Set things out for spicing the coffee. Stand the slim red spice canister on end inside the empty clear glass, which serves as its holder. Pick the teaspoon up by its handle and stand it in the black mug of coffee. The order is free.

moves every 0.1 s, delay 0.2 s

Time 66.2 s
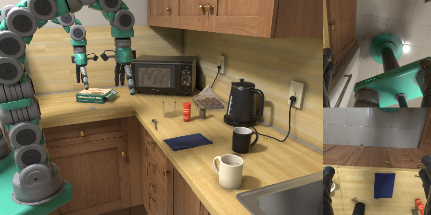C519 R465565496500600500455500590126t500425646i512574647m488574647e408494469 L403579567500600500545500410126t500575645i512426647m488426647e343501549

hold
R503502505t500506500i500494500m500494500
R509505514t500512500i500489500m500489500
R516509525501499499500i500489500m500489500
R522514535501499498500t500510499i500490499m500490499
R525516541501499497500t500507500i500489500m500489500
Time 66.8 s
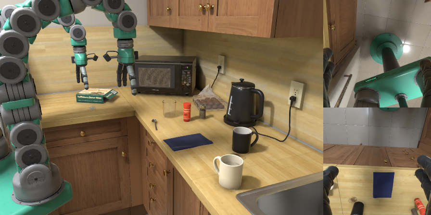C519 R468567501500600500455500589111t500435646i512564647m488564647e412494473 L403579567500600500545500410126t500575645i512426647m488426647e343501549

R527516543502498496500t500506500i500489500m500489500
R527517543502497496500t500505500i500488500m500488500
R526517544503497495500t500506500i500496500m500496500
R526517544503497495500t500507500i500496500m500496500
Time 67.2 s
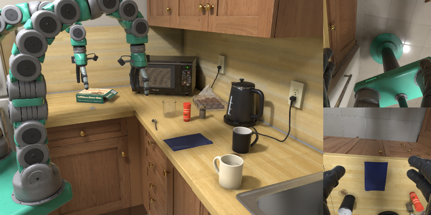C519 R480574519504600501452501588091t500443646i512551647m488551647e423499486 L403579567500600500545500410126t500575645i512426647m488426647e343501549

R526517543503497495500t500508500i500497500m500497500
R527516543504497494500t500500501i500496500m500496500
R527517544504496494500t500510500i500487499m500487499
R526517543503496495500t500502500i500499500m500499500
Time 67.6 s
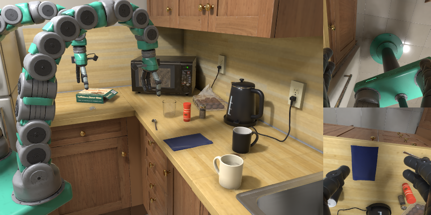C519 R492581538510599505449501586079t500450646i512547647m488547647e433504499 L403579567500600500545500410126t500575645i512426647m488426647e343501549

R526517543503496495500t500501499i500501500m500501500
R527517543504496495500t500499499i500505500m500505500
R527517543504495495500
R528517544504495495500
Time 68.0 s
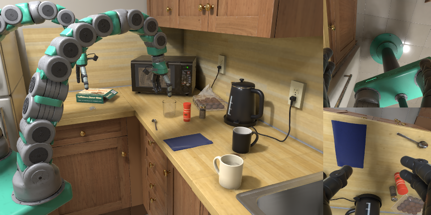C519 R503588557515598509444501583075t500452646i512544647m488544647e443512512 L403579567500600500545500410126t500575645i512426647m488426647e343501549

R527516543505496494500
R527518543504496495500
R527516543504495495500
R527518543504495495500
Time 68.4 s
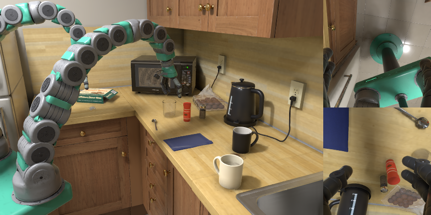C519 R515595576520597515438501579075t500453645i512545646m488545646e453523524 L403579567500600500545500410126t500575645i512426647m488426647e343501549

R527517542505496496500
R525516540504497497500
R523515535503497497500
R518511528503498497500
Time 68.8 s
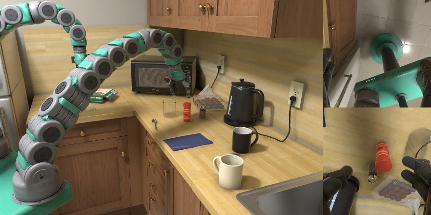C519 R527602594523595520434500575075t500453645i512545646m488545646e464537537 L403579567500600500545500410126t500575645i512426647m488426647e343501549

R513507519
R507504510502499498500
R503501504
hold
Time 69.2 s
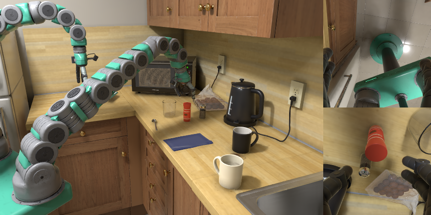C519 R533606603525594523432500573075t500453645i512545646m488545646e470548543 L403579567500600500545500410126t500575645i512426647m488426647e343501549

R500500499500500500500
R500500499t500501500i500499500m500499500
R500506499t500505500i500495500m500495500
R499515498
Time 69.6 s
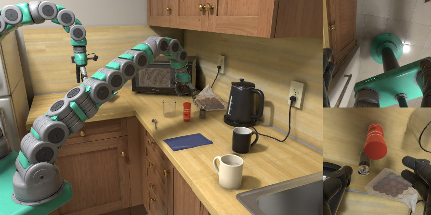C519 R533605603525594523432500573075t500453645i512545646m488545646e470547543 L403579567500600500545500410126t500575645i512426647m488426647e343501549

R499520498t500505500i500495500m500495500
R500520499t500505500i500495500m500495500
R500520499t500505500i500495500m500495500
R501516501t500505500i500495500m500495500
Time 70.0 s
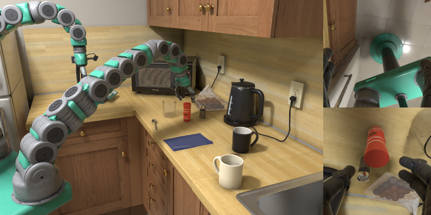C519 R532613602525594523432500573064t500459645i512540646m488540646e469547542 L403579567500600500545500410126t500575645i512426647m488426647e343501549

R501512501t500505500i500495500m500495500
Rt500505500i500495500m500495500
R500501500t500505500i500495500m500495500
Rt500505500i500495500m500495500
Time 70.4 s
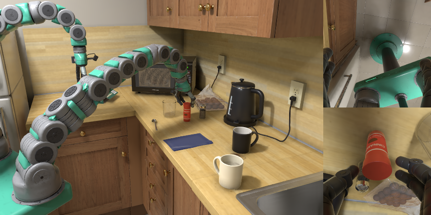C519 R533618602525594523432500573052t500465645i512534647m488534647e469549543 L403579567500600500545500410126t500575645i512426647m488426647e343501549

Rt500505500i500495500m500495500
Rt500505500i500495500m500495500
Rt500505500i500495500m500495500
Rt500499500i500499500m500495500
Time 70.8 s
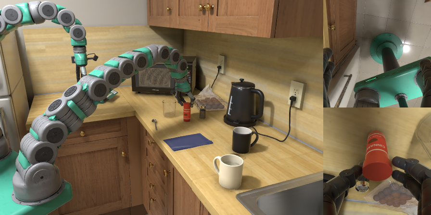C519 R533618602525594523432500573041t500471645i512529647m488529647e469549543 L403579567500600500545500410126t500575645i512426647m488426647e343501549

Rt500501500m500499500
Rt500507498i500495499m500496499
Rt500515496i500490498m500492498
Rt500513497i500491498
Rt500512497i500490498m500491498
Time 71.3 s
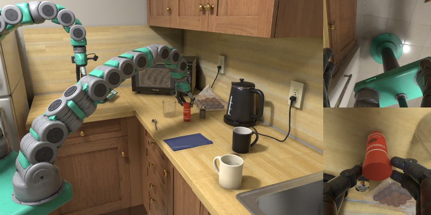C519 R533618602525594523432500573039t500471645i512528647m488526647e469549543 L403579567500600500545500410126t500575645i512426647m488426647e343501549

hold
Rt500512497
R499494500i500489497m500490497
R498486501t500513496
R493476505500499500500
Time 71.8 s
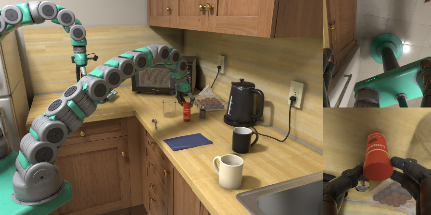C519 R533617602525594523432500573037t500473645i512528647m488526647e469548542 L403579567500600500545500410126t500575645i512426647m488426647e343501549

R486468509500498499500
R481462514501497499500t500515495i500488497m500489497
R477461516501496499500t500517495i500487497m500488497
R473467518501495500500e489493506
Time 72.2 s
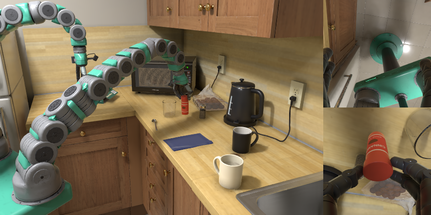C519 R527604606525593525430500571037t500473645i512527646m488526646e465544544 L403579567500600500545500410126t500575645i512426647m488426647e343501549

R469472520500495500500t500516495e489497509
R469482519499495501500
R471489518499495501500
R478495514499496501500
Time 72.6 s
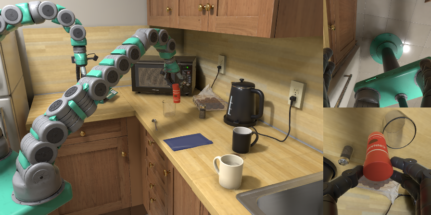C519 R515592614524593527425501566036t500473645i512527647m488526646e460542548 L403579567500600500545500410126t500575645i512426647m488426647e343501549

R484498510499497501500
R491499506
hold
hold
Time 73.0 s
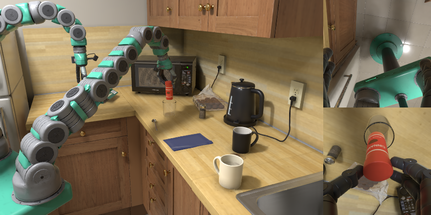C519 R507591619522594526422501563036t500473645i512527647m488526646e457543551 L403579567500600500545500410126t500575645i512426647m488426647e343501549

R500502500
R500511501
R500521501
R500530500
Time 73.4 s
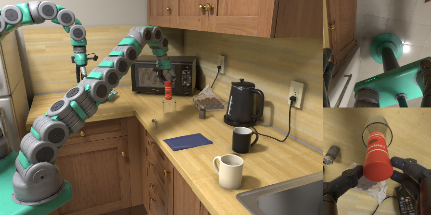C519 R507593619522594526422500562036t500473645i512527647m488526646e457543551 L403579567500600500545500410126t500575645i512426647m488426647e343501549

R500535500
R500535500
R500529500
R500520499
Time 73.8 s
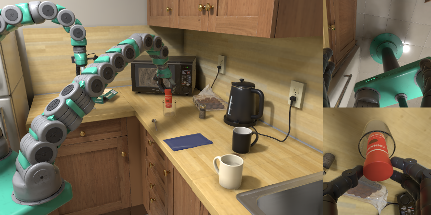C519 R507607620522594526422500563036t500473645i512527647m488526646e455543550 L403579567500600500545500410126t500575645i512426647m488426647e343501549

R500513499
R500509500
R500508500
R500505500
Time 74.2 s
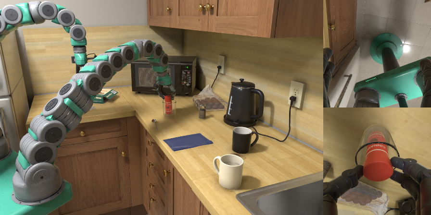C519 R507614619522594527422500563036t500473645i512527647m488526646e454544550 L403579567500600500545500410126t500575645i512426647m488426647e343501549

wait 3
Rt500512497i500490498m500491498
R500500500t500504499i500496499m500497499
Rt500499500i500501500m500501500
R500498500t500499500m500501500
R500493499t500499500i500502500m500502500
R499487498t500498500i500502500m500502500
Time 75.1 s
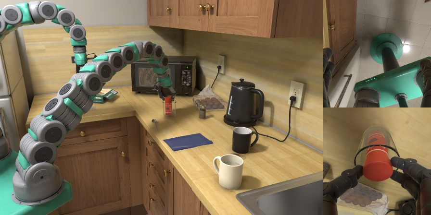C519 R507615619522594526422500563039t500471645i512528647m488527646e454544551 L403579567500600500545500410126t500575645i512426647m488426647e343501549

R498482498t500494500i500506500m500506500
R498480498t500489500i500511500m500511500
R498484498t500489500m500511500
R499489499t500493500
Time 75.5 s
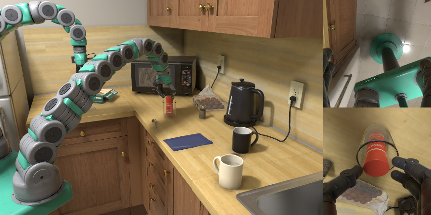C519 R507609619522594527422500563047t500468645i512532647m488531647e453541549 L403579567500600500545500410126t500575645i512426647m488426647e343501549

R500495499
hold
hold
hold
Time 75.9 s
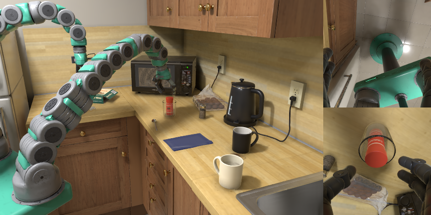C519 R506605618522594527422500563064t500459645i512540647m488540647e453540549 L403579567500600500545500410126t500575645i512426647m488426647e343501549

Rt500498501i500502501m500502501
Rt500489502i500510502m500510502
Rt500478502i500521502m500517502
Rt500474500i500524500m500527500
Rt500478499i500524498
Rm500517497
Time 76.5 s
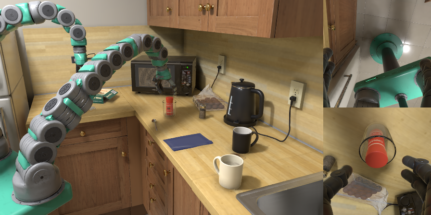C519 R506605618522594527422500563092t500444648i512554649m488552649e453540549 L403579567500600500545500410126t500575645i512426647m488426647e343501549

Rt500491498m500509498
Ri500503499m500505499
Rt500498499
R499501499500499500500t500506500i500495500m500493500
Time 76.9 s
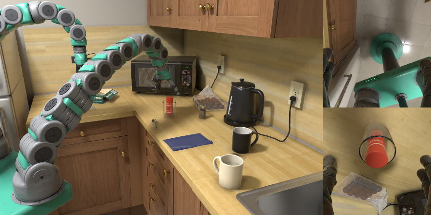C519 R506605618522594526422500563126t500427646i512573647m488572647e453540549 L403579567500600500545500410126t500575645i512426647m488426647e343501549

R498503495t500512500i500489500m500488500
R498504492499498500500t500512500i500488500m500488500
R497505490498497500500t500510499i500490499m500489499
R496507487496495500500t500507500i500489500m500489500
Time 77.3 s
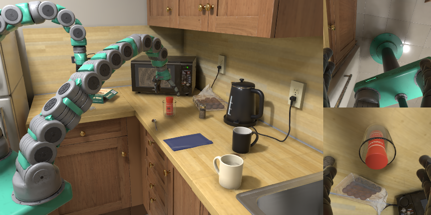C519 R506606617521594527421501562115t500433646i512566647m488565647e452539548 L403579567500600500545500410126t500575645i512426647m488426647e343501549

R494509483495494500500t500506500i500489500m500489500
R494511481495493500500t500505500i500488500m500488500
R494512480494491500500t500506499i500489498m500488497
R494514479493490500500t500507500i500489494m500488493
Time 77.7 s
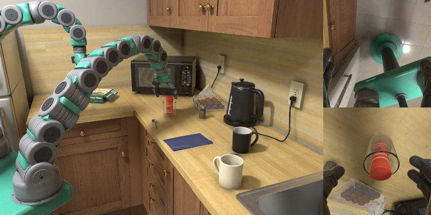C519 R504609610520595523417504555093t500442646i512553647m488552647e450536545 L403579567500600500545500410126t500575645i512426647m488426647e343501549

R493512480494490500500t500508500i500488488m500487487
R493512479494490501500t500509499i500487486m500488487
R493512479493490501500t500509495i500489489m500489490
R494512480494489501500t500510492i500489495m500490496
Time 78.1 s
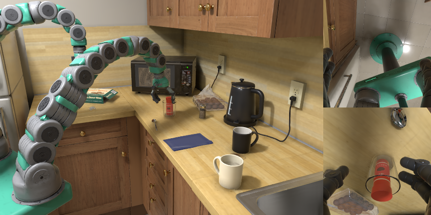C519 R501615601517597518409508542069t500450646i512537639m488535637e448534542 L403579567500600500545500410126t500575645i512426647m488426647e343501549

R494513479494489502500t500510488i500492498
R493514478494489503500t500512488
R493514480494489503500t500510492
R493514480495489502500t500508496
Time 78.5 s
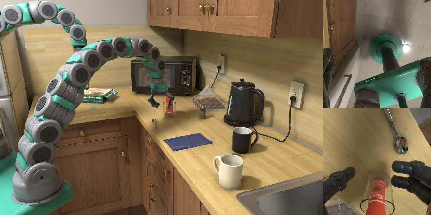C519 R498621592513599512404509525044t500464636i512525631m488524631e448534539 L403579567500600500545500410126t500575645i512426647m488426647e343501549

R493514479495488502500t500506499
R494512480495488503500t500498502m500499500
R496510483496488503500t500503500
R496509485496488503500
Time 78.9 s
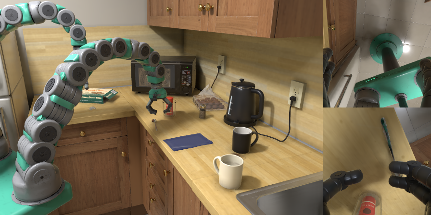C519 R495627583508600506401507508033t500474630i512523630m488523631e448534536 L403579567500600500545500410126t500575645i512426647m488426647e343501549

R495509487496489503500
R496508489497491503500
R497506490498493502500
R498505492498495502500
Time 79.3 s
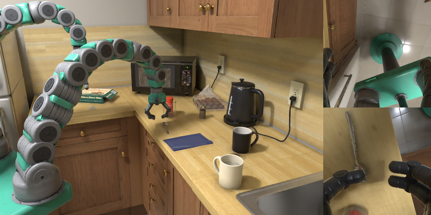C519 R492631577503600502401503490030t500475630i512523630m488523631e450534535 L403579567500600500545500410126t500575645i512426647m488426647e343501549

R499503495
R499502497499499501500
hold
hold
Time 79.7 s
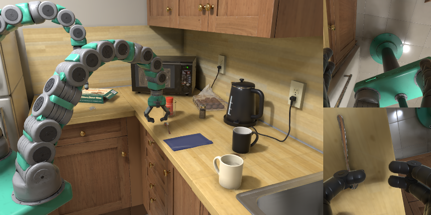C519 R492633574500600500401500484030t500476630i512523630m488523631e451535534 L403579567500600500545500410126t500575645i512426647m488426647e343501549

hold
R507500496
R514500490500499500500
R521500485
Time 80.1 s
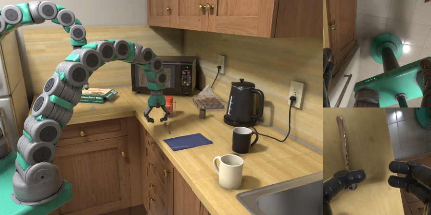C519 R492633573500600500401500484030t500476630i512523630m488523631e452535534 L403579567500600500545500410126t500575645i512426647m488426647e343501549

R525500482
R525501482
R522501485
R516500490
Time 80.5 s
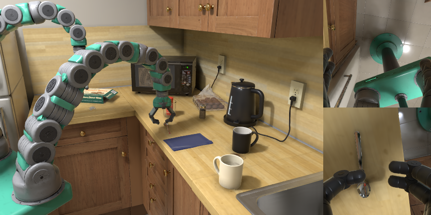C519 R501633566499600500401499483030t500476630i512523630m488523631e459536529 L403579567500600500545500410126t500575645i512426647m488426647e343501549

R511500493
R506500496500499499500
hold
hold
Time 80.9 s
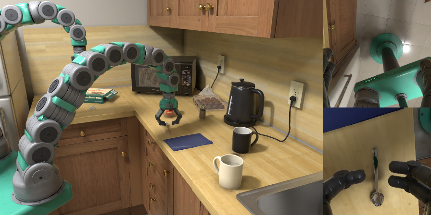C519 R507633562500600500401500483030t500476630i512523630m488523631e462537526 L403579567500600500545500410126t500575645i512426647m488426647e343501549

hold
R500509500t500504500i500496500m500496500
R500517499500501500500t500502499i500498500m500498499
R500518498t500501500m500498500
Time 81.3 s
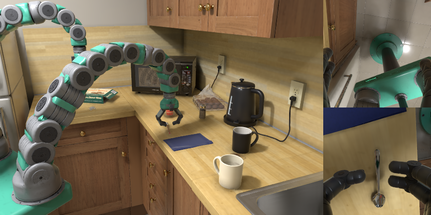C519 R508635562500600500402500482029t500476630i512523630m488522631e463537527 L403579567500600500545500410126t500575645i512426647m488426647e343501549

R500515498t500500499i500499500m500499500
R500512499t500504498i500496498m500496498
R500509499t500499500i500499500m500499500
R500508500t500503499i500497499m500497499
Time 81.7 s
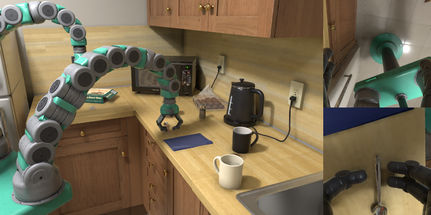C519 R508641561500600500401500483024t500479629i512520630m488519630e464541527 L403579567500600500545500410126t500575645i512426647m488426647e343501549

R500507500t500500501i500500501m500501501
R500504500t500502500i500499500m500499500
Rt500500501i500501501m500501501
Rm500502501
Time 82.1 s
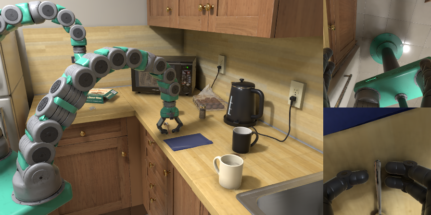C519 R508644561500600500401500483021t500480629i512519630m488518630e465542528 L403579567500600500545500410126t500575645i512426647m488426647e343501549

hold
Rt500502501i500498501m500498501
Rt500505501i500496501m500496501
hold
Rt500504500i500495500m500495500
Rt500503500i500495500m500495500
R500500500t500503500i500495500m500495500
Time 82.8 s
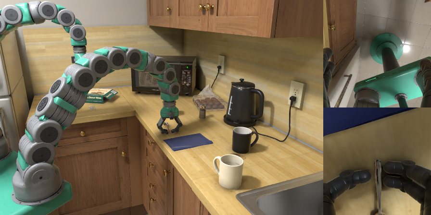C519 R508644561500600500401500483014t500485630i512516631m488515631e465542528 L403579567500600500545500410126t500575645i512426647m488426647e343501549

Rt500503500i500495500m500495500
Rt500503500i500495500m500495500
R499501500t500504500i500495500m500495500
Rt500499500i500495500m500501500
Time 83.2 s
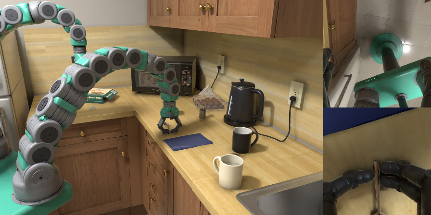C519 R508644561500600500401500483005t500488629i512510630m488509630e465542528 L403579567500600500545500410126t500575645i512426647m488426647e343501549

R500501500t500501499i500499499m500499499
R500501500t500503497i500498498m500498498
hold
Rt500504498
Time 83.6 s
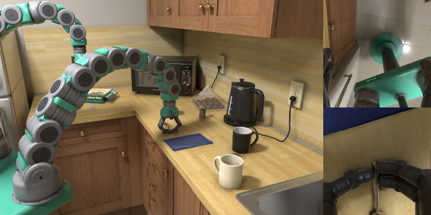C519 R508644561500600500401500483003t500488630i512508631m488508630e465542528 L403579567500600500545500410126t500575645i512426647m488426647e343501549

hold
hold
R500493500
R500487500
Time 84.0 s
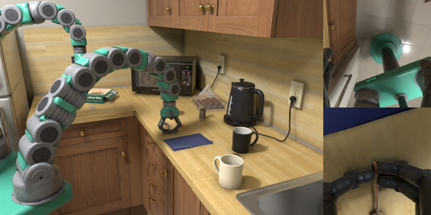C519 R508644561500600500401500483003t500488629i512508630m488508630e465542528 L403579567500600500545500410126t500575645i512426647m488426647e343501549

R501484499
R503483498499500499500
R506479497497499497500
R510474495495499495500
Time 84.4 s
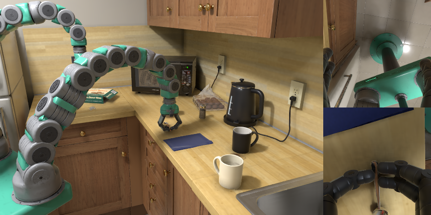C519 R508638561501600500401501483002t500488629i512508630m488508630e463539527 L403579567500600500545500410126t500575645i512426647m488426647e343501549

R515469493493499492500
R519464491491498488500
R519463490488496485500
R520462489486495483500
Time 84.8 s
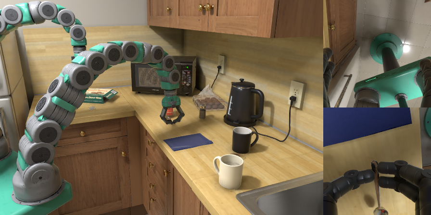C519 R513626558510599492402509481002t500488629i512508630m488508630e458533529 L403579567500600500545500410126t500575645i512426647m488426647e343501549

R521461490484494482500
R522461489484493481500
R522464488484491481500
R524466487484489482500
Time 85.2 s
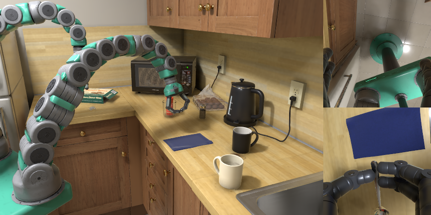C519 R523609553536590473409527469002t500489629i512508630m488508630e448531535 L403579567500600500545500410126t500575645i512426647m488426647e343501549

R528469486484488483500
R530473483483488484500
R533478481484487485500
R535482480484486486500
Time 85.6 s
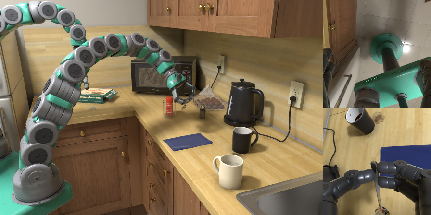C519 R535594546561569462424539448001t500489629i512507630m488508630e441533538 L403579567500600500545500410126t500575645i512426647m488426647e343501549

R538487478484484487500
R539491478485483488500
R539496477484483489500
R540499477484482491500
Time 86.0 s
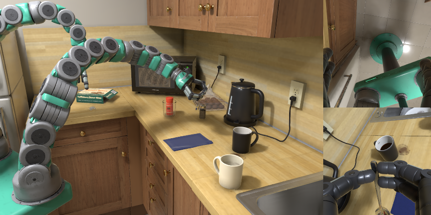C519 R551586538581546464445536424001t500489629i512507630m488508630e441538535 L403579567500600500545500410126t500575645i512426647m488426647e343501549

R541502475484482493500
R541502474485482494500
R540501476486483495500
R538501477488485497500e525516475
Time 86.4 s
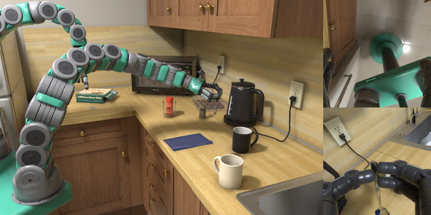C519 R569585528593528476470520407001t500489629i512507630m488507630e447546528 L403579567500600500545500410126t500575645i512426647m488426647e343501549

R533502480490488498500e525511475
R527501483492490499500e522509477
R520500489495493499500e516507482
R513500492497495499500e511505487
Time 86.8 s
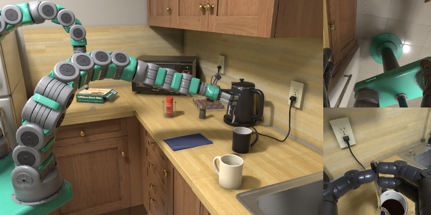C519 R584586519597522490489504401001t500489629i512507630m488507630e458551518 L403579567500600500545500410126t500575645i512426647m488426647e343501549

R507500496
hold
hold
R500500499
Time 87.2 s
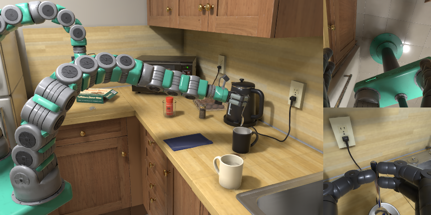C519 R589586517598521495494500400001t500489629i512507630m488507630e461552515 L403579567500600500545500410126t500575645i512426647m488426647e343501549

R500502499
R502510499500500502500
R504519500501500504500
R505527500501500505500
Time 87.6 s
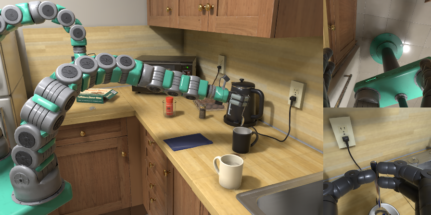C519 R589587516598521495495500400001t500489629i512507630m488507630e462553515 L403579567500600500545500410126t500575645i512426647m488426647e343501549

R505532499500500505500
R506533499500500506500
R506532499500501506500
R505530500500501505500
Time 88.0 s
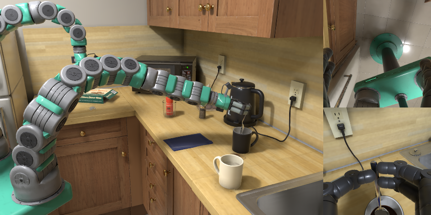C519 R591599516596528495494500400001t500489629i512507630m488507630e467556513 L403579567500600500545500410126t500575645i512426647m488426647e343501549

R504528500500500505500
R503519499500500504500
R502512499
R501509500501500502500
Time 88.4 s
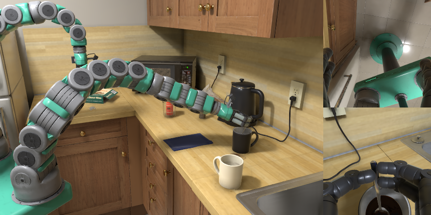C519 R594611516593535494494500400001t500489629i512507630m488507630e473559512 L403579567500600500545500410126t500575645i512426647m488426647e343501549

R501508500
R501505500500500501500
hold
R500501500
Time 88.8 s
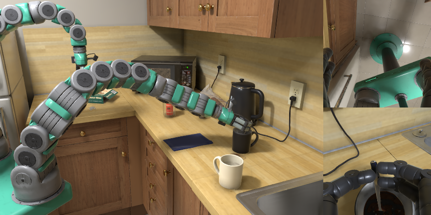C519 R594615516593537494494500400001t500489629i512507630m488507629e474560512 L403579567500600500545500410126t500575645i512426647m488426647e343501549

hold
Rt500502499i500498499
Rt500501500i500499500
R500500500t500499500i500501500m500501500
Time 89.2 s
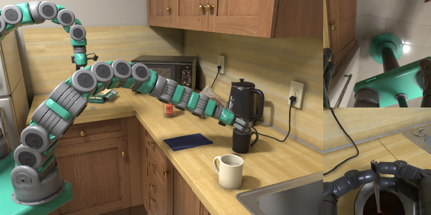C519 R594615516592538494494500400001t500489629i512507630m488507629e474559512 L403579567500600500545500410126t500575645i512426647m488426647e343501549

Rt500498500i500502500m500502500
R500499500t500497500i500503500m500503500
Rt500497500i500503500m500503500
R499498500t500494500i500507500m500506500
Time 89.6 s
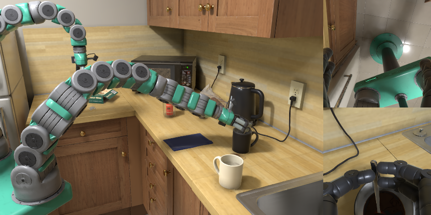C519 R594615516592538494494500400003t500488629i512508630m488508629e474559512 L403579567500600500545500410126t500575645i512426647m488426647e343501549

R494494500t500489501i500512500m500512501
R488490500t500486500i500516500m500516501
R484486501t500483502i500519502m500519503
R482481502t500484507i500516507m500516507
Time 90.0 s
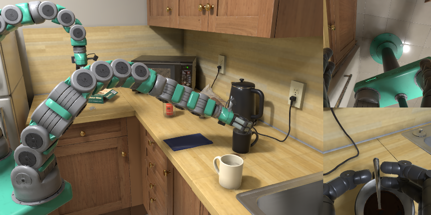C519 R592613516592538494494500400020t500480630i512517630m488516630e471558513 L403579567500600500545500410126t500575645i512426647m488426647e343501549

R477475503500500499500t500484514i500514513m500515513
R472471502t500490511m500509511
R469467501500501499500t500495507i500504507m500505507
R469467503500500499500i500505504m500504504
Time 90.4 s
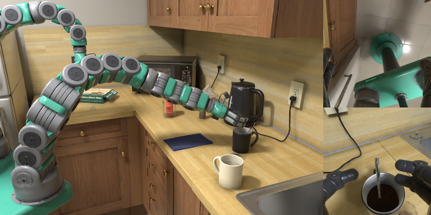C519 R583605516593537495494500400060t500460640i512537640m488537640e460551517 L403579567500600500545500410126t500575645i512426647m488426647e343501549

R472470503499500499500
R477476502
R483482503m500501500
R489488502500501500500t500499500
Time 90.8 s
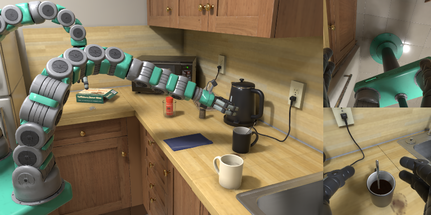C519 R571592517594535495494500400068t500457644i512543645m488542645e446542519 L403579567500600500545500410126t500575645i512426647m488426647e343501549

R494495501
hold
hold
hold
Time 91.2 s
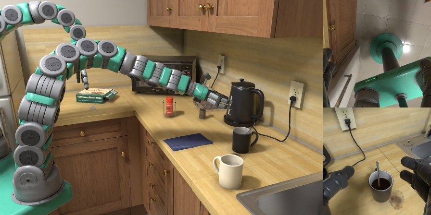C519 R567587517594534494494500400070t500456644i512543645m488543645e443538518 L403579567500600500545500410126t500575645i512426647m488426647e343501549

hold
hold
hold
hold
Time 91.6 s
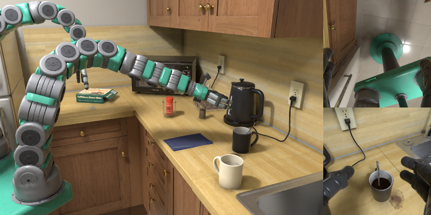C519 R567587517594535494493500400070t500456644i512543645m488543645e444538518 L403579567500600500545500410126t500575645i512426647m488426647e343501549

hold
hold
hold
hold
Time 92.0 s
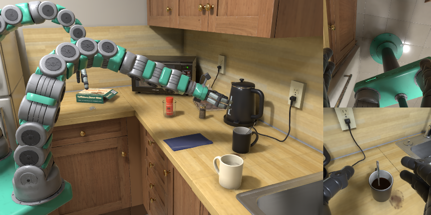C519 R567587517594535494493500400070t500456644i512543645m488543645e444538518 L403579567500600500545500410126t500575645i512426647m488426647e343501549

hold
hold
hold
hold
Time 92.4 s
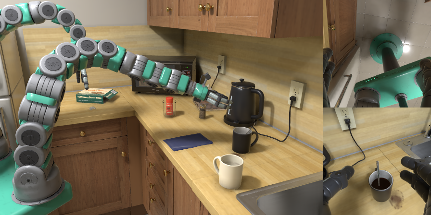C519 R567587517594535494493500400070t500456644i512543645m488543645e444538518 L403579567500600500545500410126t500575645i512426647m488426647e343501549

hold
hold
hold
hold
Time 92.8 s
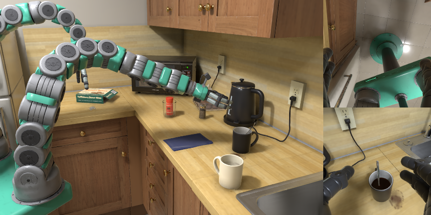C519 R567587517594535494493500400070t500456644i512543645m488543645e444538518 L403579567500600500545500410126t500575645i512426647m488426647e343501549

done
